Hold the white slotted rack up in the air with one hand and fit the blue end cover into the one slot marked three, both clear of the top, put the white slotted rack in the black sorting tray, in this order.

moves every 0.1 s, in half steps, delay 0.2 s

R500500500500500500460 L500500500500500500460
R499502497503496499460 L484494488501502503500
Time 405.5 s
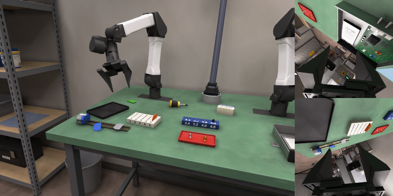C518 R469558455520579442596474497075 L630560388440571463580550465075

R500506493506492501460 L459486467505506508500
R500508488511486502460 L422476447510510511500
R502508482514480504469 L386466429514514516500
R501506479517478506500 L359462428514514518500
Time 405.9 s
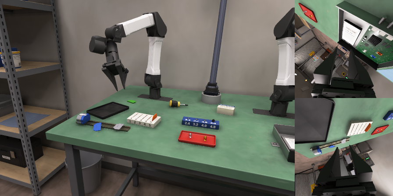C518 R469558454520580443596474498019 L627560387438571465578551465035

R502506482516476508500 L345466438519514519500
R505506484519476507500 L339472456522512518500
R506508487519476507500 L335478470524512518500
R507508488519476507500 L334482483524510518500
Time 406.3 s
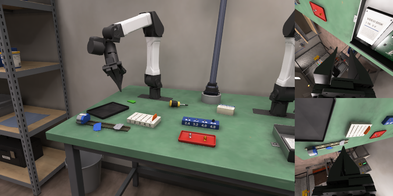C518 R470559451524583450597475506000 L608556378431569477571558460035

R507508488519476507500 L329488494525510516500
R507506488517476506500 L329490506526512514500
R507506488517474506500 L327492517526512514500
R508508486517474506500 L329494528528512513500
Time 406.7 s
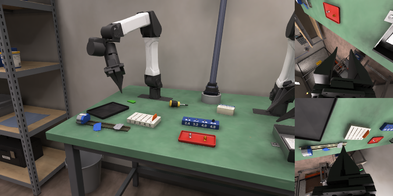C518 R472560448527587459596477514000 L584555376426566490564566461035

R510510485516474508500 L331494540529512511500
R510512485518474509500 L334498554528512508500
R508512486518474509500 L338502563528512508500
R508514486516474508500 L345506575529512506500
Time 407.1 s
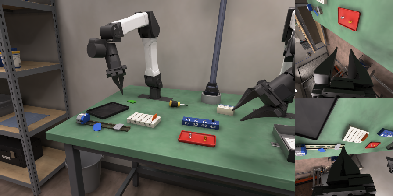C518 R473561445529590467595478524000 L560555380423564504558572463035

R508514486516474508500 L351510584529512506500
R510518488516474508500 L357512590528512504500
R511520486516474508500 L364510597528512504500
R512528484516476508500 L369512604527512503500
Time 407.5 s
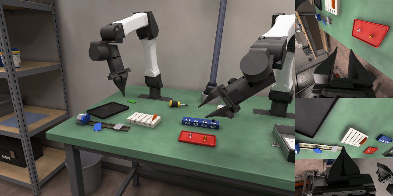C518 R475563442529593476592479533000 L538556391423561517554577467035

R513542487515478507500 L376518611528512501500
R511548490 L390534604523510500500
R509550494510492504500 L404558586520506498500
R507546497505498503500 L427580563515502495500
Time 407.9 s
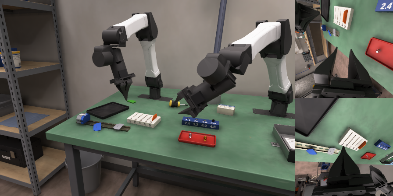C518 R478566440529595486589479541000 L519559406425559529552580471035

R506544499 L451596540511498493500
R504536498 L470586521
L481560507
R500520496
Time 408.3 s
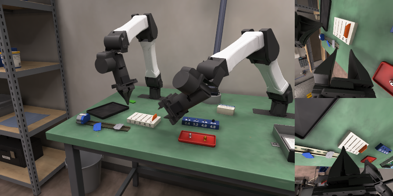C518 R479571440529595488588479543000 L510569418428559536553581475035

hold
hold
hold
hold
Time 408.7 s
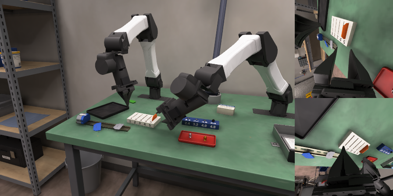C518 R479572439528595487588480543000 L508572418427558536552582476035

R509518501503500499500 L497532505
R514520500501500498500 L495538508504496498500
R521534497502498497500 L490546512
R527544495 L485556517503496499500
R529548492500498496500 L479560518503496502500
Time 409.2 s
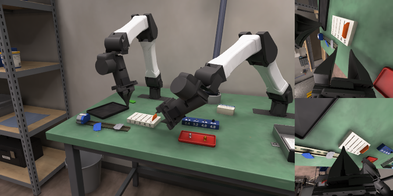C518 R479573439528595487588480543000 L508572418426557535552582476035

R528550489 L475558517502494504500
R526544488 L469546511500494504500
R520536487 L466528505499494506500
R516528489 L469514500
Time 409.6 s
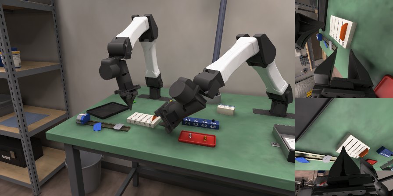C518 R482577439529595488587479544000 L506576420425555535550583477035

hold
L480506497
hold
hold
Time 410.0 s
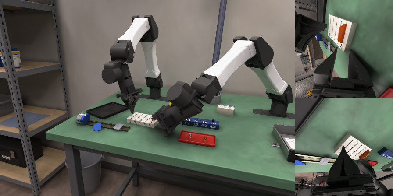C518 R484580438529595487587480544000 L504578421423554534549584478035

hold
R504516500503498499500 L497512508499502497500
R499516502502496501500 L508512514500504496500
R499520502 L508512517
R500526504504496500500
R498538511509496501500
R494550517512494503500
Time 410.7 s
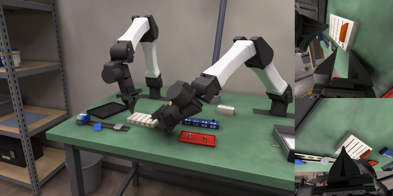C518 R483580437528595486587481544000 L503577421423553534548585477035

R488558523516494505500
R483566532519494507500
R473572540523494512500
R460576548525494516500
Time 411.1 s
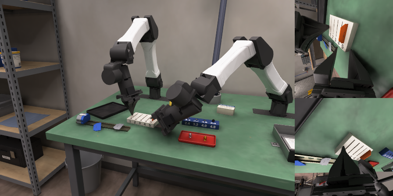C518 R483581437528595487587480545000 L503578421423554534549584477035

R452576555528494520500
R446576560531494522500
R446574560531496522500
R445572562531496522500
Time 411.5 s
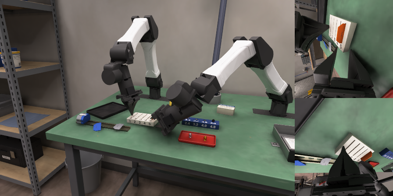C518 R482582438527596488588481544000 L503578421423554534549584477035

R445572562
hold
R445572562
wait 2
R451576556531496519500 L497510508500500496500
R455578550527496517500 L487508509501498494500
R459578547525496516500 L479506511
R462578545525496513500 L473504514
R468578544524494510500 L471512517
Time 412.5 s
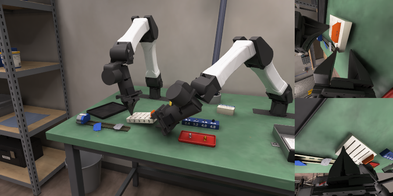C518 R481582438526596488588482544000 L503577421423554534548584477035

R471578543522494507500 L474524519
R473578542521494504500 L478530517
R474578545521494501500 L480530516
hold
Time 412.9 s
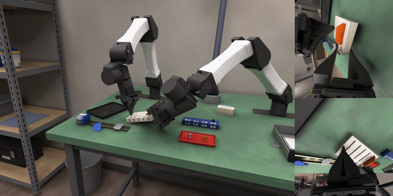C518 R481582438526596488588482544000 L499575423422553534547585476035

hold
L493520503
hold
hold
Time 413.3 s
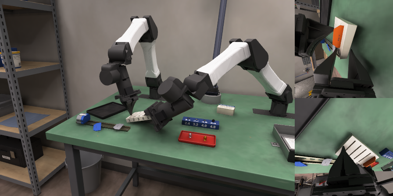C518 R481582438529595487587480545000 L497576424423553535548585477035

R485564531518494504500 L496492500500498500500
R493550519512496503500 L495468497498500503500
R497526508506496501500 L495460497
R497502498501498503500 L494458499
R492486497498498503500 L488472504500498500500
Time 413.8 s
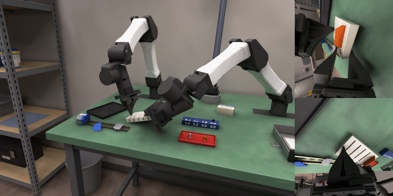C518 R481582438530595486587479545000 L497575424423554534548584477035

R488470497496498502500 L483486508502498497500
R481456500494498501500 L478482512
R475440503 L473474514502498497500
R469430509 L474476515
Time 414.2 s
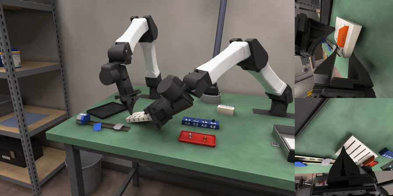C518 R482581438530594486587479545000 L497574424423554534550584477035

R470426514 L478484517
R476428516496498502500 L486496515
R482438517 L492506514
R490454515
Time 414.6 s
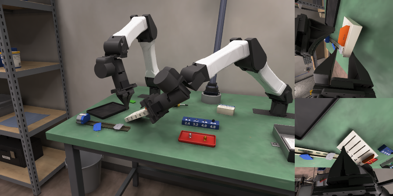C518 R477574438529594485587480545000 L493568425422553534548585477035

hold
R497476508
hold
hold
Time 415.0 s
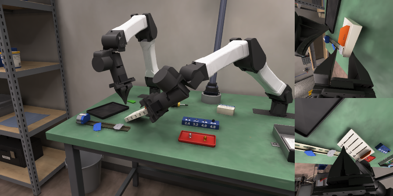C518 R476570440530594485587480545000 L493568425423555534550584478035

L493508507501500498465
hold
hold
hold
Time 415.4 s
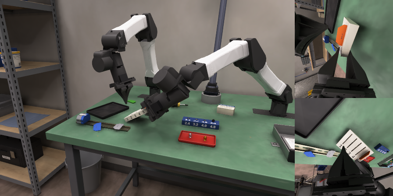C518 R476570441530594486587479545000 L493568425423555534550584478019

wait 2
R487486487497504501540 L496456502501500503500
R478490475499510497540 L499400494500500512500
R464486456497516498540 L514370471501496524500
R451488443497522498526 L535352444501490540500
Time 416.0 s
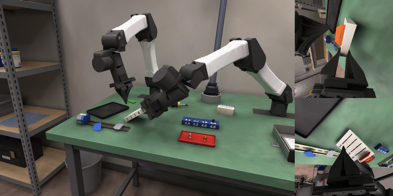C518 R476569441530594486587479545007 L493567425423554534549584477018

R447492438496526495500 L568350425499486558500
R442490435495528497500 L601356410497484573500
R435496431492530497500 L619368419491486582500
R430508428488530500500 L631384445485490585500
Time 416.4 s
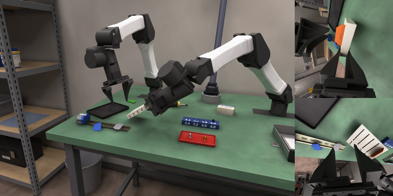C518 R470567433528594481590482540055 L498561421420552531548586480018

R429524432489530498500 L637390484480496582500
R431540438489528498500 L637390515476502577500
R434546440489526498500 L629388531473506573500
R439548443489524498500 L618388538469506568500
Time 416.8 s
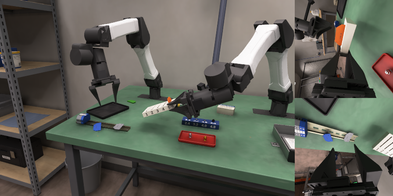C518 R460566423523593472594485530055 L519557409407533519530594484018

R449542449491522499500 L599398541469508561500
R458532455491518499500 L581410537473506551500
R469522466 L554422527
L532432517483506532500
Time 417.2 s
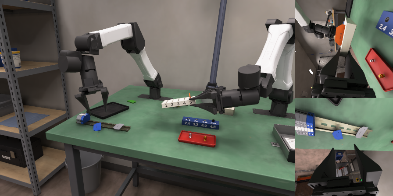C518 R452572416520592467597486520055 L538553413402514515511597478018

hold
hold
R492508490
hold
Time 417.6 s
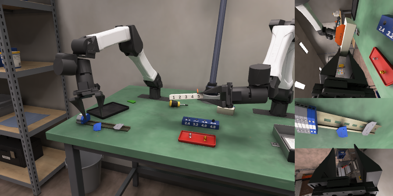C518 R449574413518592465598487517055 L544549416401505515500596472018

R494508491496504500500
R494508499498502503500
R499510506500500504500
R502522515501500506500
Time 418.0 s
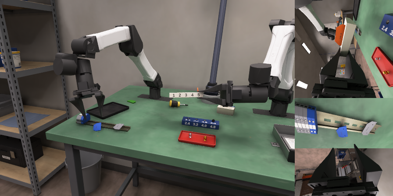C518 R449574413518592465598487516055 L544548416401503516498596471018

R504528519503500507500
R502526515
R495520508
R490512501
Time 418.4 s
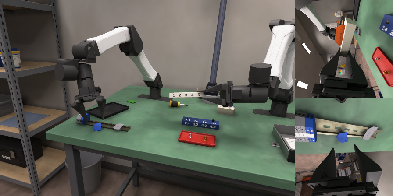C518 R450579415519593467598485516055 L544548416401503516498596471018

R488504497491498511500
R486496492
hold
hold
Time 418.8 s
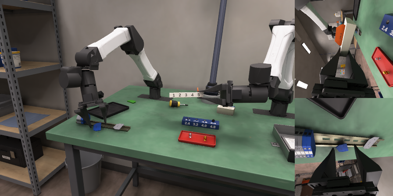C518 R451584418519593469598486516055 L544548416401503516498596471018

R486492492493498507471
hold
hold
R487492494495498508495
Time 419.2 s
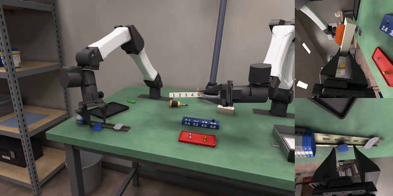C518 R451584417518593468598487516039 L544548416401503516498596471018

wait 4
R498456496497502508500
R515424498499508509500
R550402503500524514500
R589388509501542522500
R623396518495560530500
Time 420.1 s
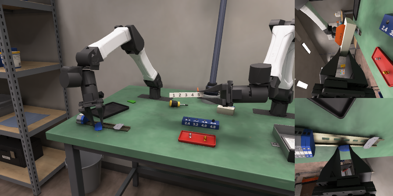C518 R452584417518593468598486516028 L544548416401503516498596471018

R639428530490576531500
R629480543479588529500
R607522548470598526500
R585546546458598521500
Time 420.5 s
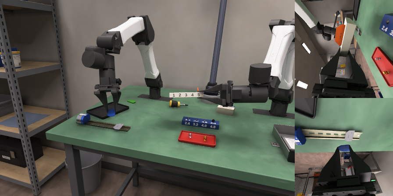C518 R469569420504594466600496500028 L544548416401503516498596471018

R562552537451592519500
R536546513448576515500
R514536492452558512500
R499518476460540508500
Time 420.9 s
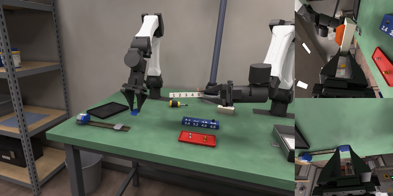C518 R488577433482591463594505465028 L544548416401503516498596471018

hold
hold
hold
R499508490493504503500
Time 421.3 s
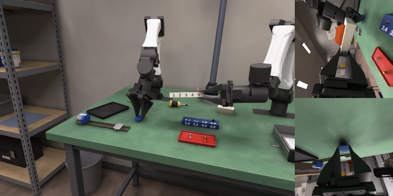C518 R491584436470585457584502446028 L544548416401503516498596471018

R502530504503500499500
R504536509507498500500
hold
hold
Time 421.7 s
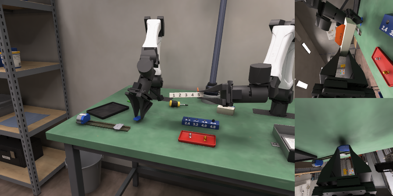C518 R490583433468582453582500443028 L544548416401503516498596471018

hold
R500500500500500500500
hold
hold
hold
R500500500
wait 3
R500500500500500500517
hold
hold
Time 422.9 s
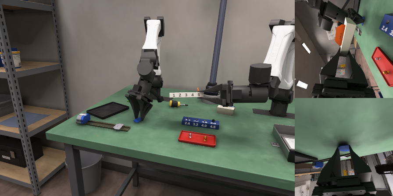C518 R490585434468583455582501443028 L544548416401503516498596471018

hold
hold
hold
R500464493498494499516
R496436491497488501500
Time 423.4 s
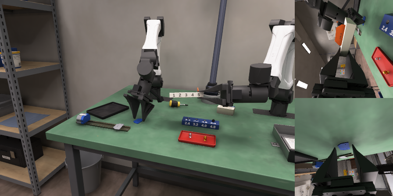C518 R490585434468583455582501443045 L544548416401503516498596471018

R496436495508468498500
R495452504519446496500
R493480519529428495500
R498506534538412493500
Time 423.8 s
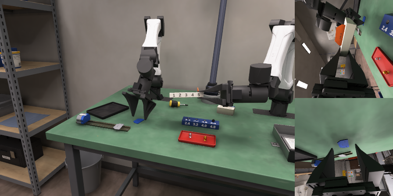C518 R489581433469583454584501446061 L544548416401503516498596471018

R502520539539402491500
R505520534532396487500
R504512524521394485500
R503506514512392481500
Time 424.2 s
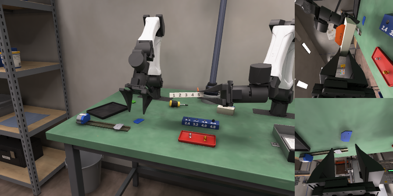C518 R487578434484588456596505474061 L544548416401503516498596471018

R505502503501392479500
R507500497490394478500
R510494492480396476500
R512490489471398475500
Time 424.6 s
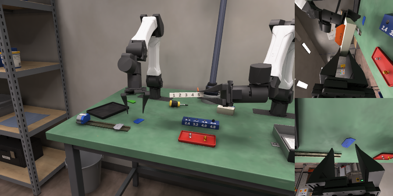C518 R486579437507592462598499517061 L544548416401503516498596471018

R513486482465406476500
R515482476460414477500
R515480476461428480500
R514480478462442481500
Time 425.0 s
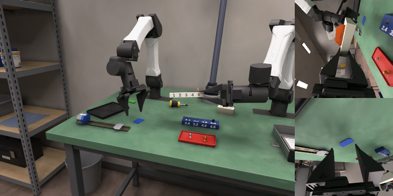C518 R485579436532587463582494557061 L544548416401503516498596471018

R513484482472458485500
R510488488
hold
hold
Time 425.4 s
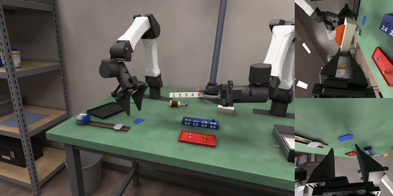C518 R486577433549579462563499578061 L544548416401503516498596471018

hold
hold
R501514498500498500500
R504532500503498502500
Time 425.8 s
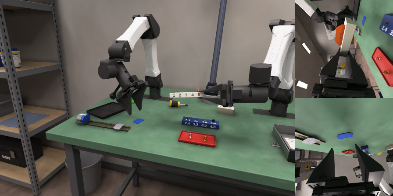C518 R487576433553576462557501582061 L544548416401503516498596471018

R509546501
R514558504506496501500
R515560507
R514548504506496501500
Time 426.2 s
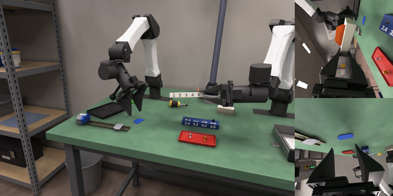C518 R487578433553576462556502583061 L544548416401503516498596471018

R507534500
hold
hold
hold
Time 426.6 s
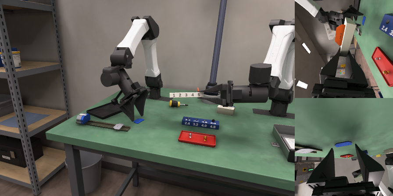C518 R489583433554577465555500584061 L544548416401503516498596471018

hold
R504516505
hold
R507514504503502499500
R511512502501502498500
R514520504502502497500
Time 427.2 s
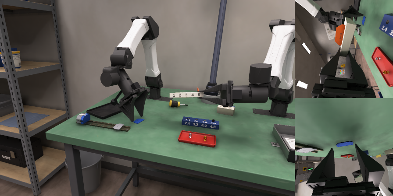C518 R489583433553577464555501584061 L544548416401503516498596471018

R517524503503502495500
R513526501
R512524500
hold
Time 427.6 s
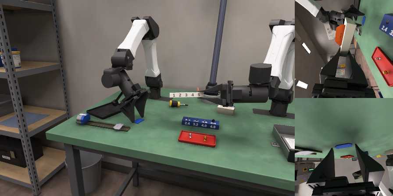C518 R490585433553576464555501583061 L544548416401503516498596471018

hold
R512522500502500497496
hold
R511522502502500497496
R511522502502498497496
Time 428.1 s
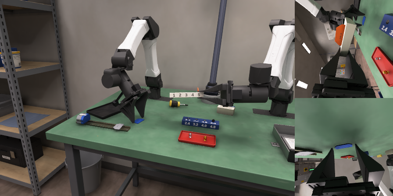C518 R490585433553576464556500583059 L544548416401503516498596471018

R511522502502498497496
R512522503502498497496
R512522503502498497496
R512522503502498497496
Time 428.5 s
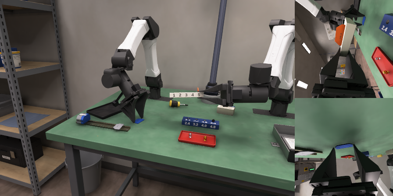C518 R490585433553576463556501583052 L544548416401503516498596471018

R511522502502498497496
R510522504
R510522504504498498496
hold
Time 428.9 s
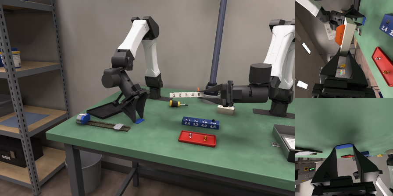C518 R490585433554576463556501583047 L544548416401503516498596471018

hold
R504474498500502500500
R499428494498508499500
R502400501509524489500
R505380508518544478500
R510390518529560469500
R521418534544572457500
R527442543553578449500
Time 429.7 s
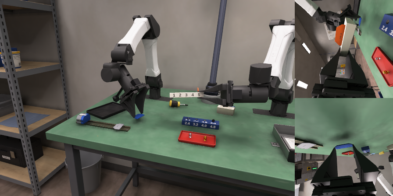C518 R489576432552575460561499579047 L544548416401503516498596471018

R529448540555580447500
R530442531555580447500
R527434524552582447500
R527428517549582448500
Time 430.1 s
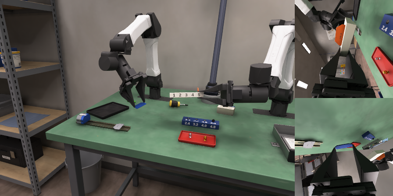C518 R491568436553574458580473554047 L544548416401503516498596471018

R526424514549582448500
R531422510549580448500
R537420504550578446500
R548416499554576444500
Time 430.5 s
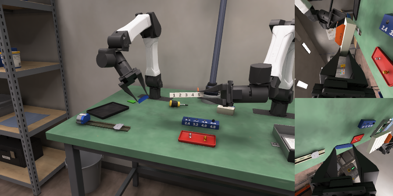C518 R494562439553573457584447515047 L544548416401503516498596471018

R560414495557572443500
R574410492559570443500
R585406489562566442500
R594406486565564442500
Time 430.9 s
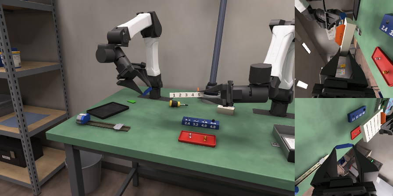C518 R499554440555571456568432474047 L544548416401503516498596471018

R596406482568562441500
R592408482571562443500
R589410482574562445500
R585412485576560446500
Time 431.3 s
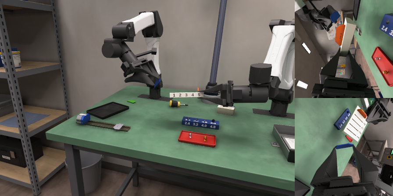C518 R510544438560569461540431440047 L544548416401503516498596471018

R583420488577560449500
R582442485575556452500
R582468483570550459500
R573498477554540470500
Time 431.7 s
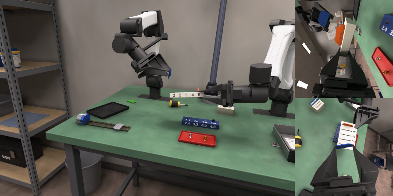C518 R522535436567567468508450414047 L544548416401503516498596471018

R560526476538530481500
R538528477
R518516478
hold
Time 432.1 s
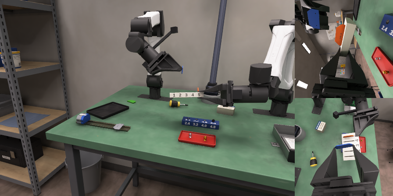C518 R533533435571566475487477403047 L544548416401503516498596471018

hold
hold
hold
R505514496502500497500
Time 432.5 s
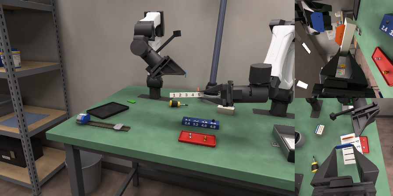C518 R535536432571565474481482403047 L544548416401503516498596471018

R506530490506500494500
R507544485509500494500
R508556479510500492500
R509560478508500491500
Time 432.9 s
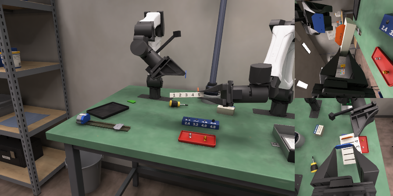C518 R535537432571565473480482404047 L544548416401503516498596471018

R512556477506500490500
R511546479
R510536480503500492500
hold
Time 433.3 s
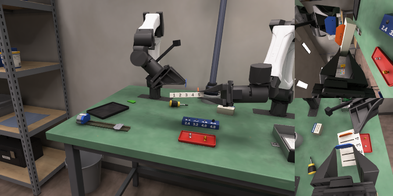C518 R536545429573565476480488403047 L544548416401503516498596471018

hold
hold
hold
hold
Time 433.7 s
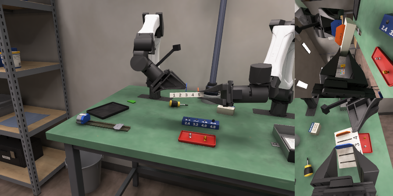C518 R536548427573564476479487403047 L545548416401503516498596471018

hold
R508512503501496494500
R506514501497494493500
R506516501
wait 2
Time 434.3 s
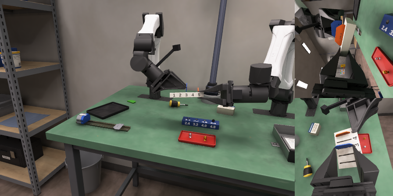C518 R536548427574563476480487403047 L545548416401503516498596471018

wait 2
R504502500
R504498498499496494500
R503502495
R503510495
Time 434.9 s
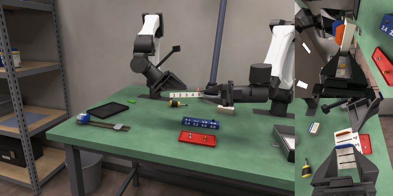C518 R536549427574563476481486403047 L545548416401503516498596471018

R503514495
R504516498500498496500
hold
hold
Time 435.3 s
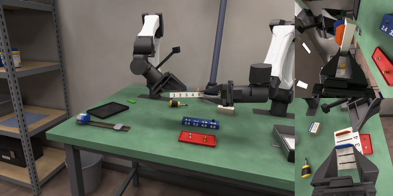C518 R536550427575562477481487403047 L545548416401503516498596471018

hold
R504510500
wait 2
R500502496500498493500
R499492490498498492500
R500488493488498493500
R502484497480498494500
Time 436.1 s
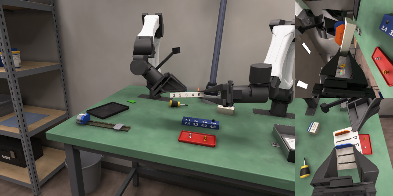C518 R536550426575562476481486403047 L545548416401503516498596471018

R504488498473500497500
R504492500472500496500
R503494502475502498500
R503494499
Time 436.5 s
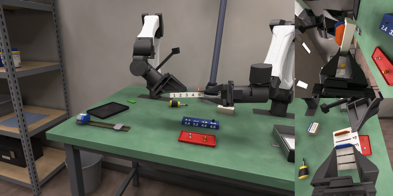C518 R536550426576560474481483403047 L545548416401503515498596471018

R503494499
hold
hold
R502488501497500498511
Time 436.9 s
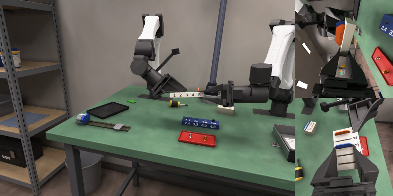C518 R536551426575558469481475405047 L545548416401503516498596471018

R502484501498500499500
hold
hold
R502484501
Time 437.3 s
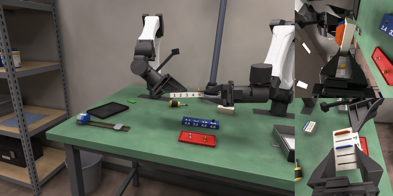C518 R536551426575558469481474405058 L545548416401503516498596471018

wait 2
R495464504496500500508
R489444510491498499500
R480418521
R471398531
R468388544
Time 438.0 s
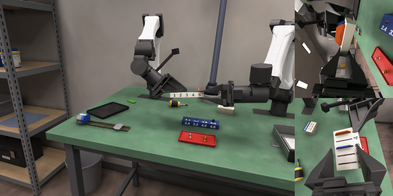C518 R536550427575558469481475405066 L545548416401503516498596471018

R470388555497498498500
R473394561
R479408564501496498500
R488440561492488505500
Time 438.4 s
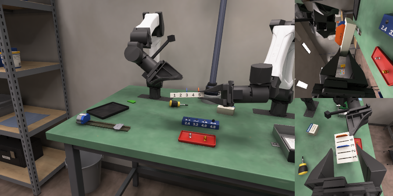C518 R531537429574558465480469407066 L545548416401503516498596471018

R503476556480478516500 L503462502
R515500552462466526500 L507466497497498508500
R517512544445456534500 L508468491500494507500
R515520540433450543500 L511466486503490507500
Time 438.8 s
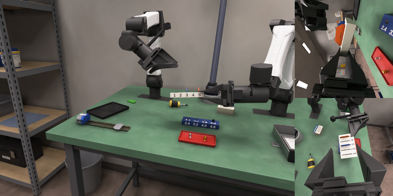C518 R528527436574558466483467407066 L545548416401503516498596471018

R514526537425446548500 L514464481504488505500
R509528531420444552500 L519460477506486506500
R505530527417442554500 L519456477506486506500
R499530521417442554500 L519456477506486506500
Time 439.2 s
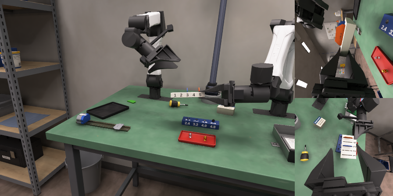C518 R530528441572560466506445416066 L546548415401503514499596473018

R496530514417442557500 L520458479506486506500
R492530509418444555500 L520460479506486506500
R490530505419444558500 L520462479507486504500
R487528499419444558500 L520462479508486505500
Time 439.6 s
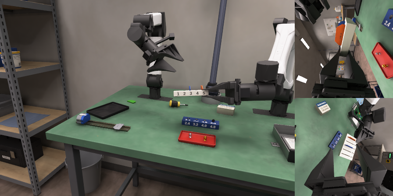C518 R531531445568562461537425445066 L548545412400503509500597475018

R484526495419444558500 L520460479507486507500
R481524488418444559500 L521460482507486507500
R479522485420444561500 L521460482507486507500
R478516479420446561500 L522460481507486507500
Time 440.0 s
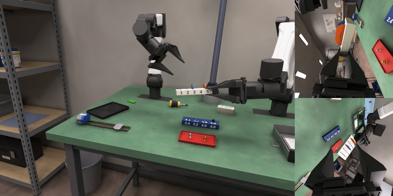C518 R531534447564563456564424485066 L550543410400503503502597478018

R475512475419446562500 L520460479506486506500
R475506472420448563500 L523460479506486506500
R474502470419448565500 L522462481507486507500
R476496466419448565500 L523462482507486507500
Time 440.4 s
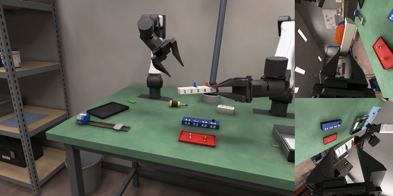C518 R529536445560561449579444525066 L552541408400502498503598481018

R476490464421450566500 L523464482507486507500
R477484462421450566500 L523464482507486507500
R478476460421452569500 L523464482507486507500
R481468459421454569500 L523462482507486507500
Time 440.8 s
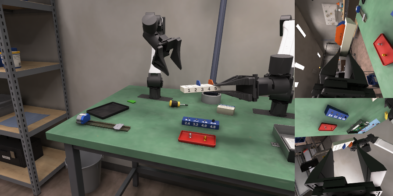C518 R527536443557558442579479557066 L555539405400502493503599484018

R482462461421456569500 L523462482507486507500
R485456460420458571500 L525464483507486507500
R486450463420458571500 L525464483506486509500
R490444463421460573500 L527466484506484509500
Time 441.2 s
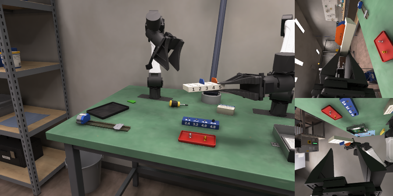C518 R525532439555553435565522573066 L558537403401502488504599488018

R493438465421462573500 L526466485506484509500
R497432467420464575500 L526466485506484509500
R502430466420466575500 L527464484506486509500
R513436454424468575500 L528466482506484509500
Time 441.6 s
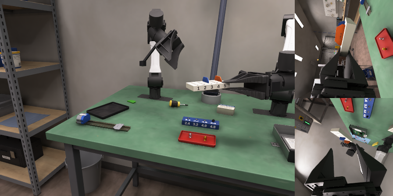C518 R524526435553546428539562568066 L561535401402502482504600491018

R525442438430470574500 L528466482506484509500
R548446419439478563500 L527466484506484509500
R566452407450486546500 L527466486506486509500
R570464407 L527464486506486509500
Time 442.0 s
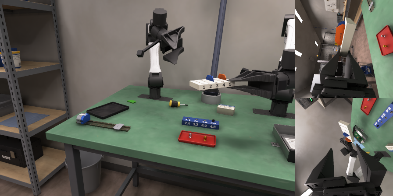C518 R526518431552538423506588547066 L564534399403502476503600495018

R560468419473502514500 L526466488506486509500
R535460440 L522470490
L518474490504490509500
L514478492
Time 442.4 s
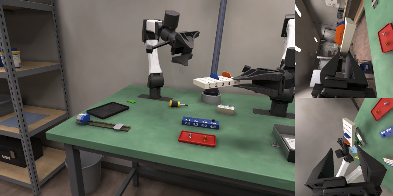C518 R537518420553537423485593535066 L567532397404501471502600498018

hold
hold
R503472492492502497500 L507474497497496508500
hold
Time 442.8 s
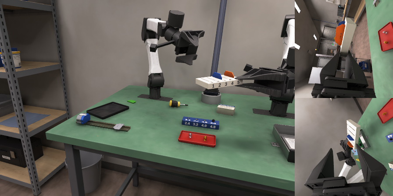C518 R539516416550533420485594530066 L568532396405502468502600501018

hold
hold
R504476493
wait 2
R508492498488498493500
R513512499484498488500
R517546492480498483500
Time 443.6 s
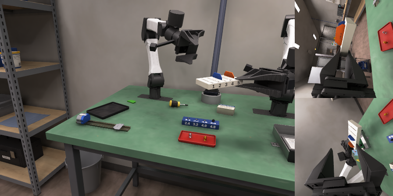C518 R539515416550533420485595529066 L568532396405502468502600501018

R521580485481500481500
R522582476474500477500
R520562468467502474500
R517540468459504472500
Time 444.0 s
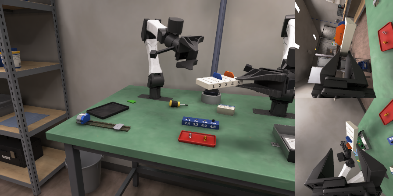C518 R540523416551528418489596526066 L568532396405502468502600501018

R514514474456504472500
R513490480455502474500
R508474484457502475500
R505466489
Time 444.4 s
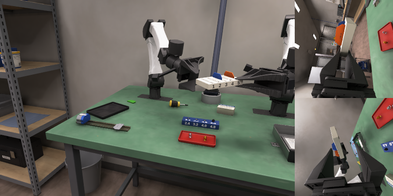C518 R542540412552519417496598520066 L568532396405502468502600501018

hold
hold
hold
R501488503
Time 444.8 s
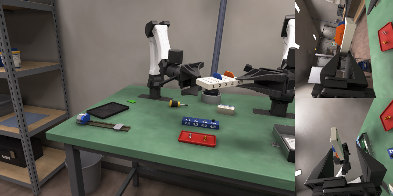C518 R543541410552504415504600507066 L568532396405502468502600501018

hold
R502502501
R508496491499500502500
R514488478498500503500
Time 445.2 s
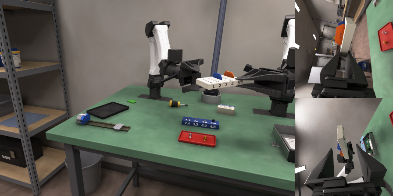C518 R543537410552498415506600501066 L568532396405502468502600501018

R521482466497500505500
R526478455
R531484451
R530496453
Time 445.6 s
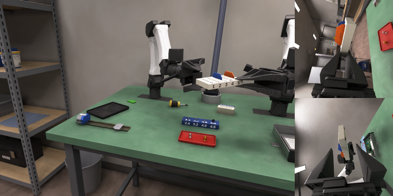C518 R544535407552497415506600500066 L568532396405502468502600501018

R527506458
R521510466
R515510476
hold
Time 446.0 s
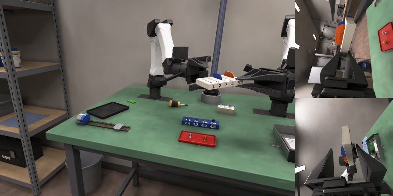C518 R548533401553496415506600499066 L568532396405502468502600501018

hold
hold
hold
R504514493502500504460
R506522494502500504460
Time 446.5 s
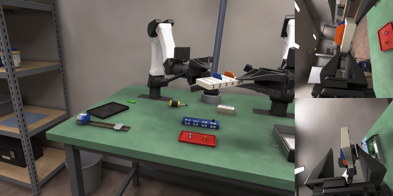C518 R549533400552496415505600499066 L568532396405502468502600501018

R506524494502500504460
R505518496501500503460
R504508498499500502474
hold
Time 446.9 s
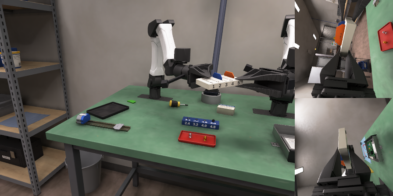C518 R549535399552498415505600501025 L568532396405502468502600501018

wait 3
L501482498497498505531
L498490499499500502500
L498494499
L500496500
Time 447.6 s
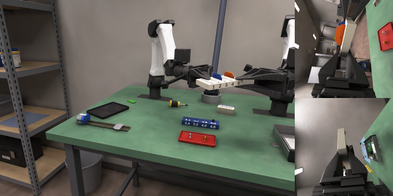C518 R549536399552499415504600501018 L568532396405502468502600501034

L513496506498500499500
L529498514
L553500521498502499500
L574504530
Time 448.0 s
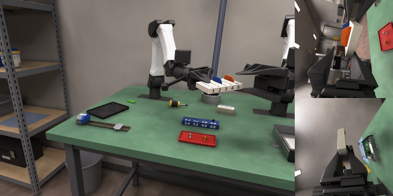C518 R549538399552501415503600504018 L568532396405502468502600501049

L577506532
L569508534
L545512533
L525514528502508497500
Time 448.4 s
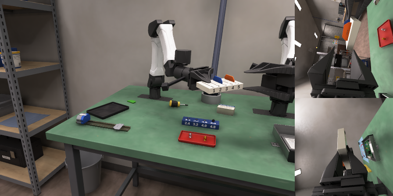C518 R549538399553501415504600504017 L577530398406501466501600500049

hold
hold
R480468490496510491500
R459456479503520483500 L505512508
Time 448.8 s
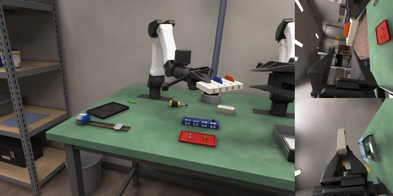C518 R549538399553501415504600504017 L582530401405501467501600499049

R432462469517532477500
R410464463525542471500
R389458463528554466500
R378462473530560464500
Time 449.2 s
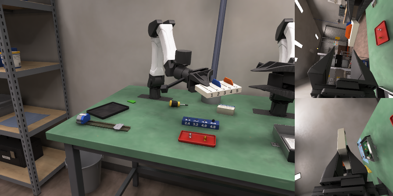C518 R547541398549507413506599511017 L582531401405501468501600499049

R375474488534564465500
R373484503536564466500
R373486517536568466500
R372484531533570466500
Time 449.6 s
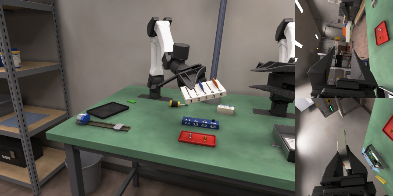C518 R532542394529519406522594526018 L582531401405501468501600499049

R373476545529574469500
R373470560526576469500
R373468571524578473500
R375470582520580475500
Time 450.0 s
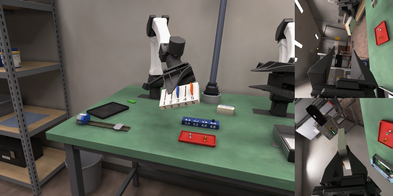C518 R515546396504538408542583536017 L582531401405501468501600499049

R379476592517584480500
R384486602516584482500
R391492611515586488500
R395494616513588491500
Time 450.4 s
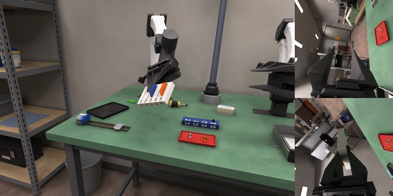C518 R499547406479553418562572531017 L582531401405501468501600499049

R399490621509588496500
R404482624504590500500
R408474629502590508500
R410464632500590514500
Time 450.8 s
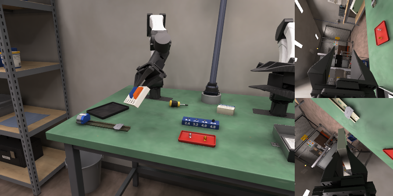C518 R485552422456565438574565515017 L582531401405501468501600499049

R415454636499590521500
R416452638498590525500
R416462634505590527500
R414478626510586525500
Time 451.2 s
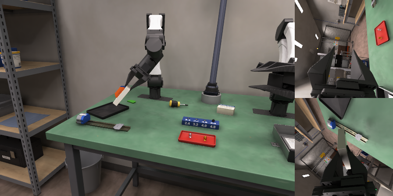C518 R474555440436568465575566492017 L582531401405501468501600499049

R418502609514580516500
R422528590516572508500
R435536570513560501500
R445528553510548499500
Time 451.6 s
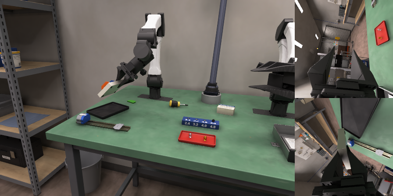C518 R462554457424565497563572469017 L582531401405501468501600499049

R462510530
hold
hold
hold
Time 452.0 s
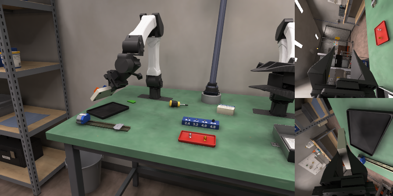C518 R454561467429567522556573460017 L582531401405501468501600499049

R489498498500502507500
R490510501503500507500
R488524504505500508500
R487536506506500509500
R486542510509500508500
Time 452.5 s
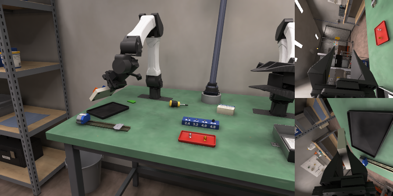C518 R454562468429567523555573458017 L582531401405501468501600499049

R483542508508500510500
R480538506
R481536504504500512500
R481534504
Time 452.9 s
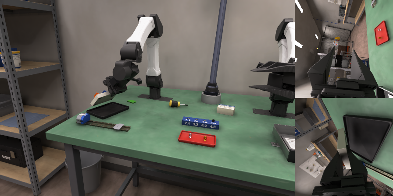C518 R454569469430567525555573460017 L582531401405501468501600499049

R482530503
R482524503
R485520502503500511500
hold
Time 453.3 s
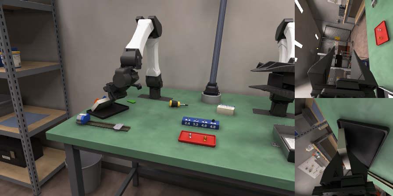C518 R454575469429566525555574461017 L582531401405501468501600499049

hold
hold
hold
R497504498499500502516
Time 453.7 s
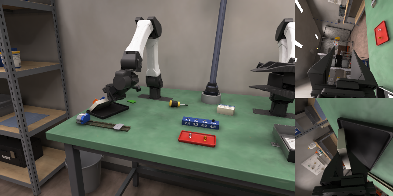C518 R452576469426563525552577462017 L582531401405501468501600499049

R499494494496500502500
R501490491493502500500
R507488485490502496500
R513496482492502495500
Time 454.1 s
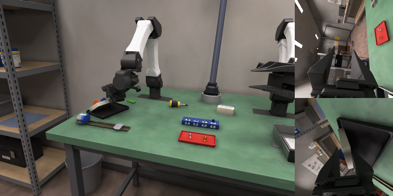C518 R452576469426562525551577461034 L582531401405501468501600499049

R521504478494502494500
R526510474
R531514472499500497500
R533518474
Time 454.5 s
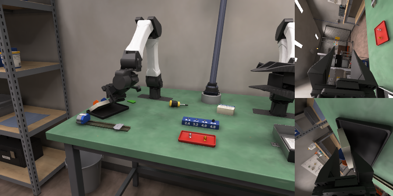C518 R453576468427564524552575460034 L582531401405501468501600499049

R532516475
R528512478
R527506479
R522490481496504500500
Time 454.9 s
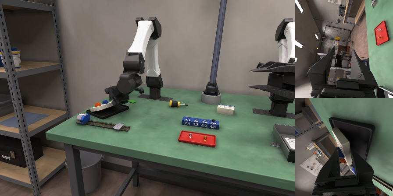C518 R457578465428565524554575460034 L582531401405501468501600499049

R516468482493504500500
R521440485493502500500
R529416488493502500500
R540396489
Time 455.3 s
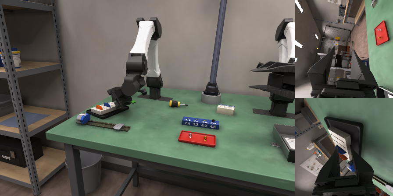C518 R460578462428565523553574459033 L582531401405501468501600499049

R545384493
R542396500
R536416511
R526444519
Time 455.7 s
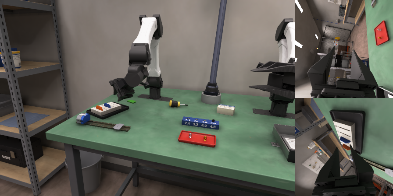C518 R464566458427565520553573456033 L582531401405501468501600499049

hold
R512480515
R510486506
hold
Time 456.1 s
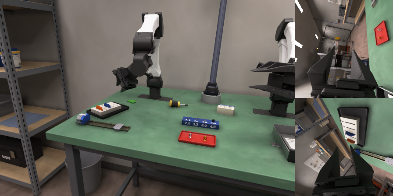C518 R467557459427565522552574457033 L582531401405501468501600499049

hold
hold
hold
hold
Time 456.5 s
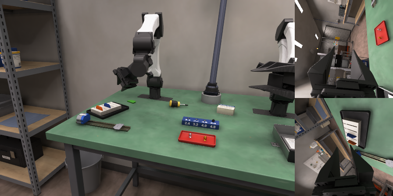C518 R467557460427564524552574459033 L582531401405501468501600499049

hold
hold
hold
hold
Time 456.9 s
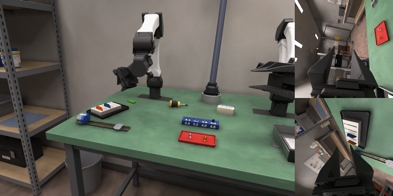C518 R468557461427564524552574459033 L582531401405501468501600499049

hold
hold
hold
hold
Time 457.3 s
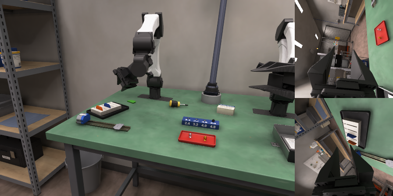C518 R468557461427564524552574459033 L582531401405501468501600499049

done
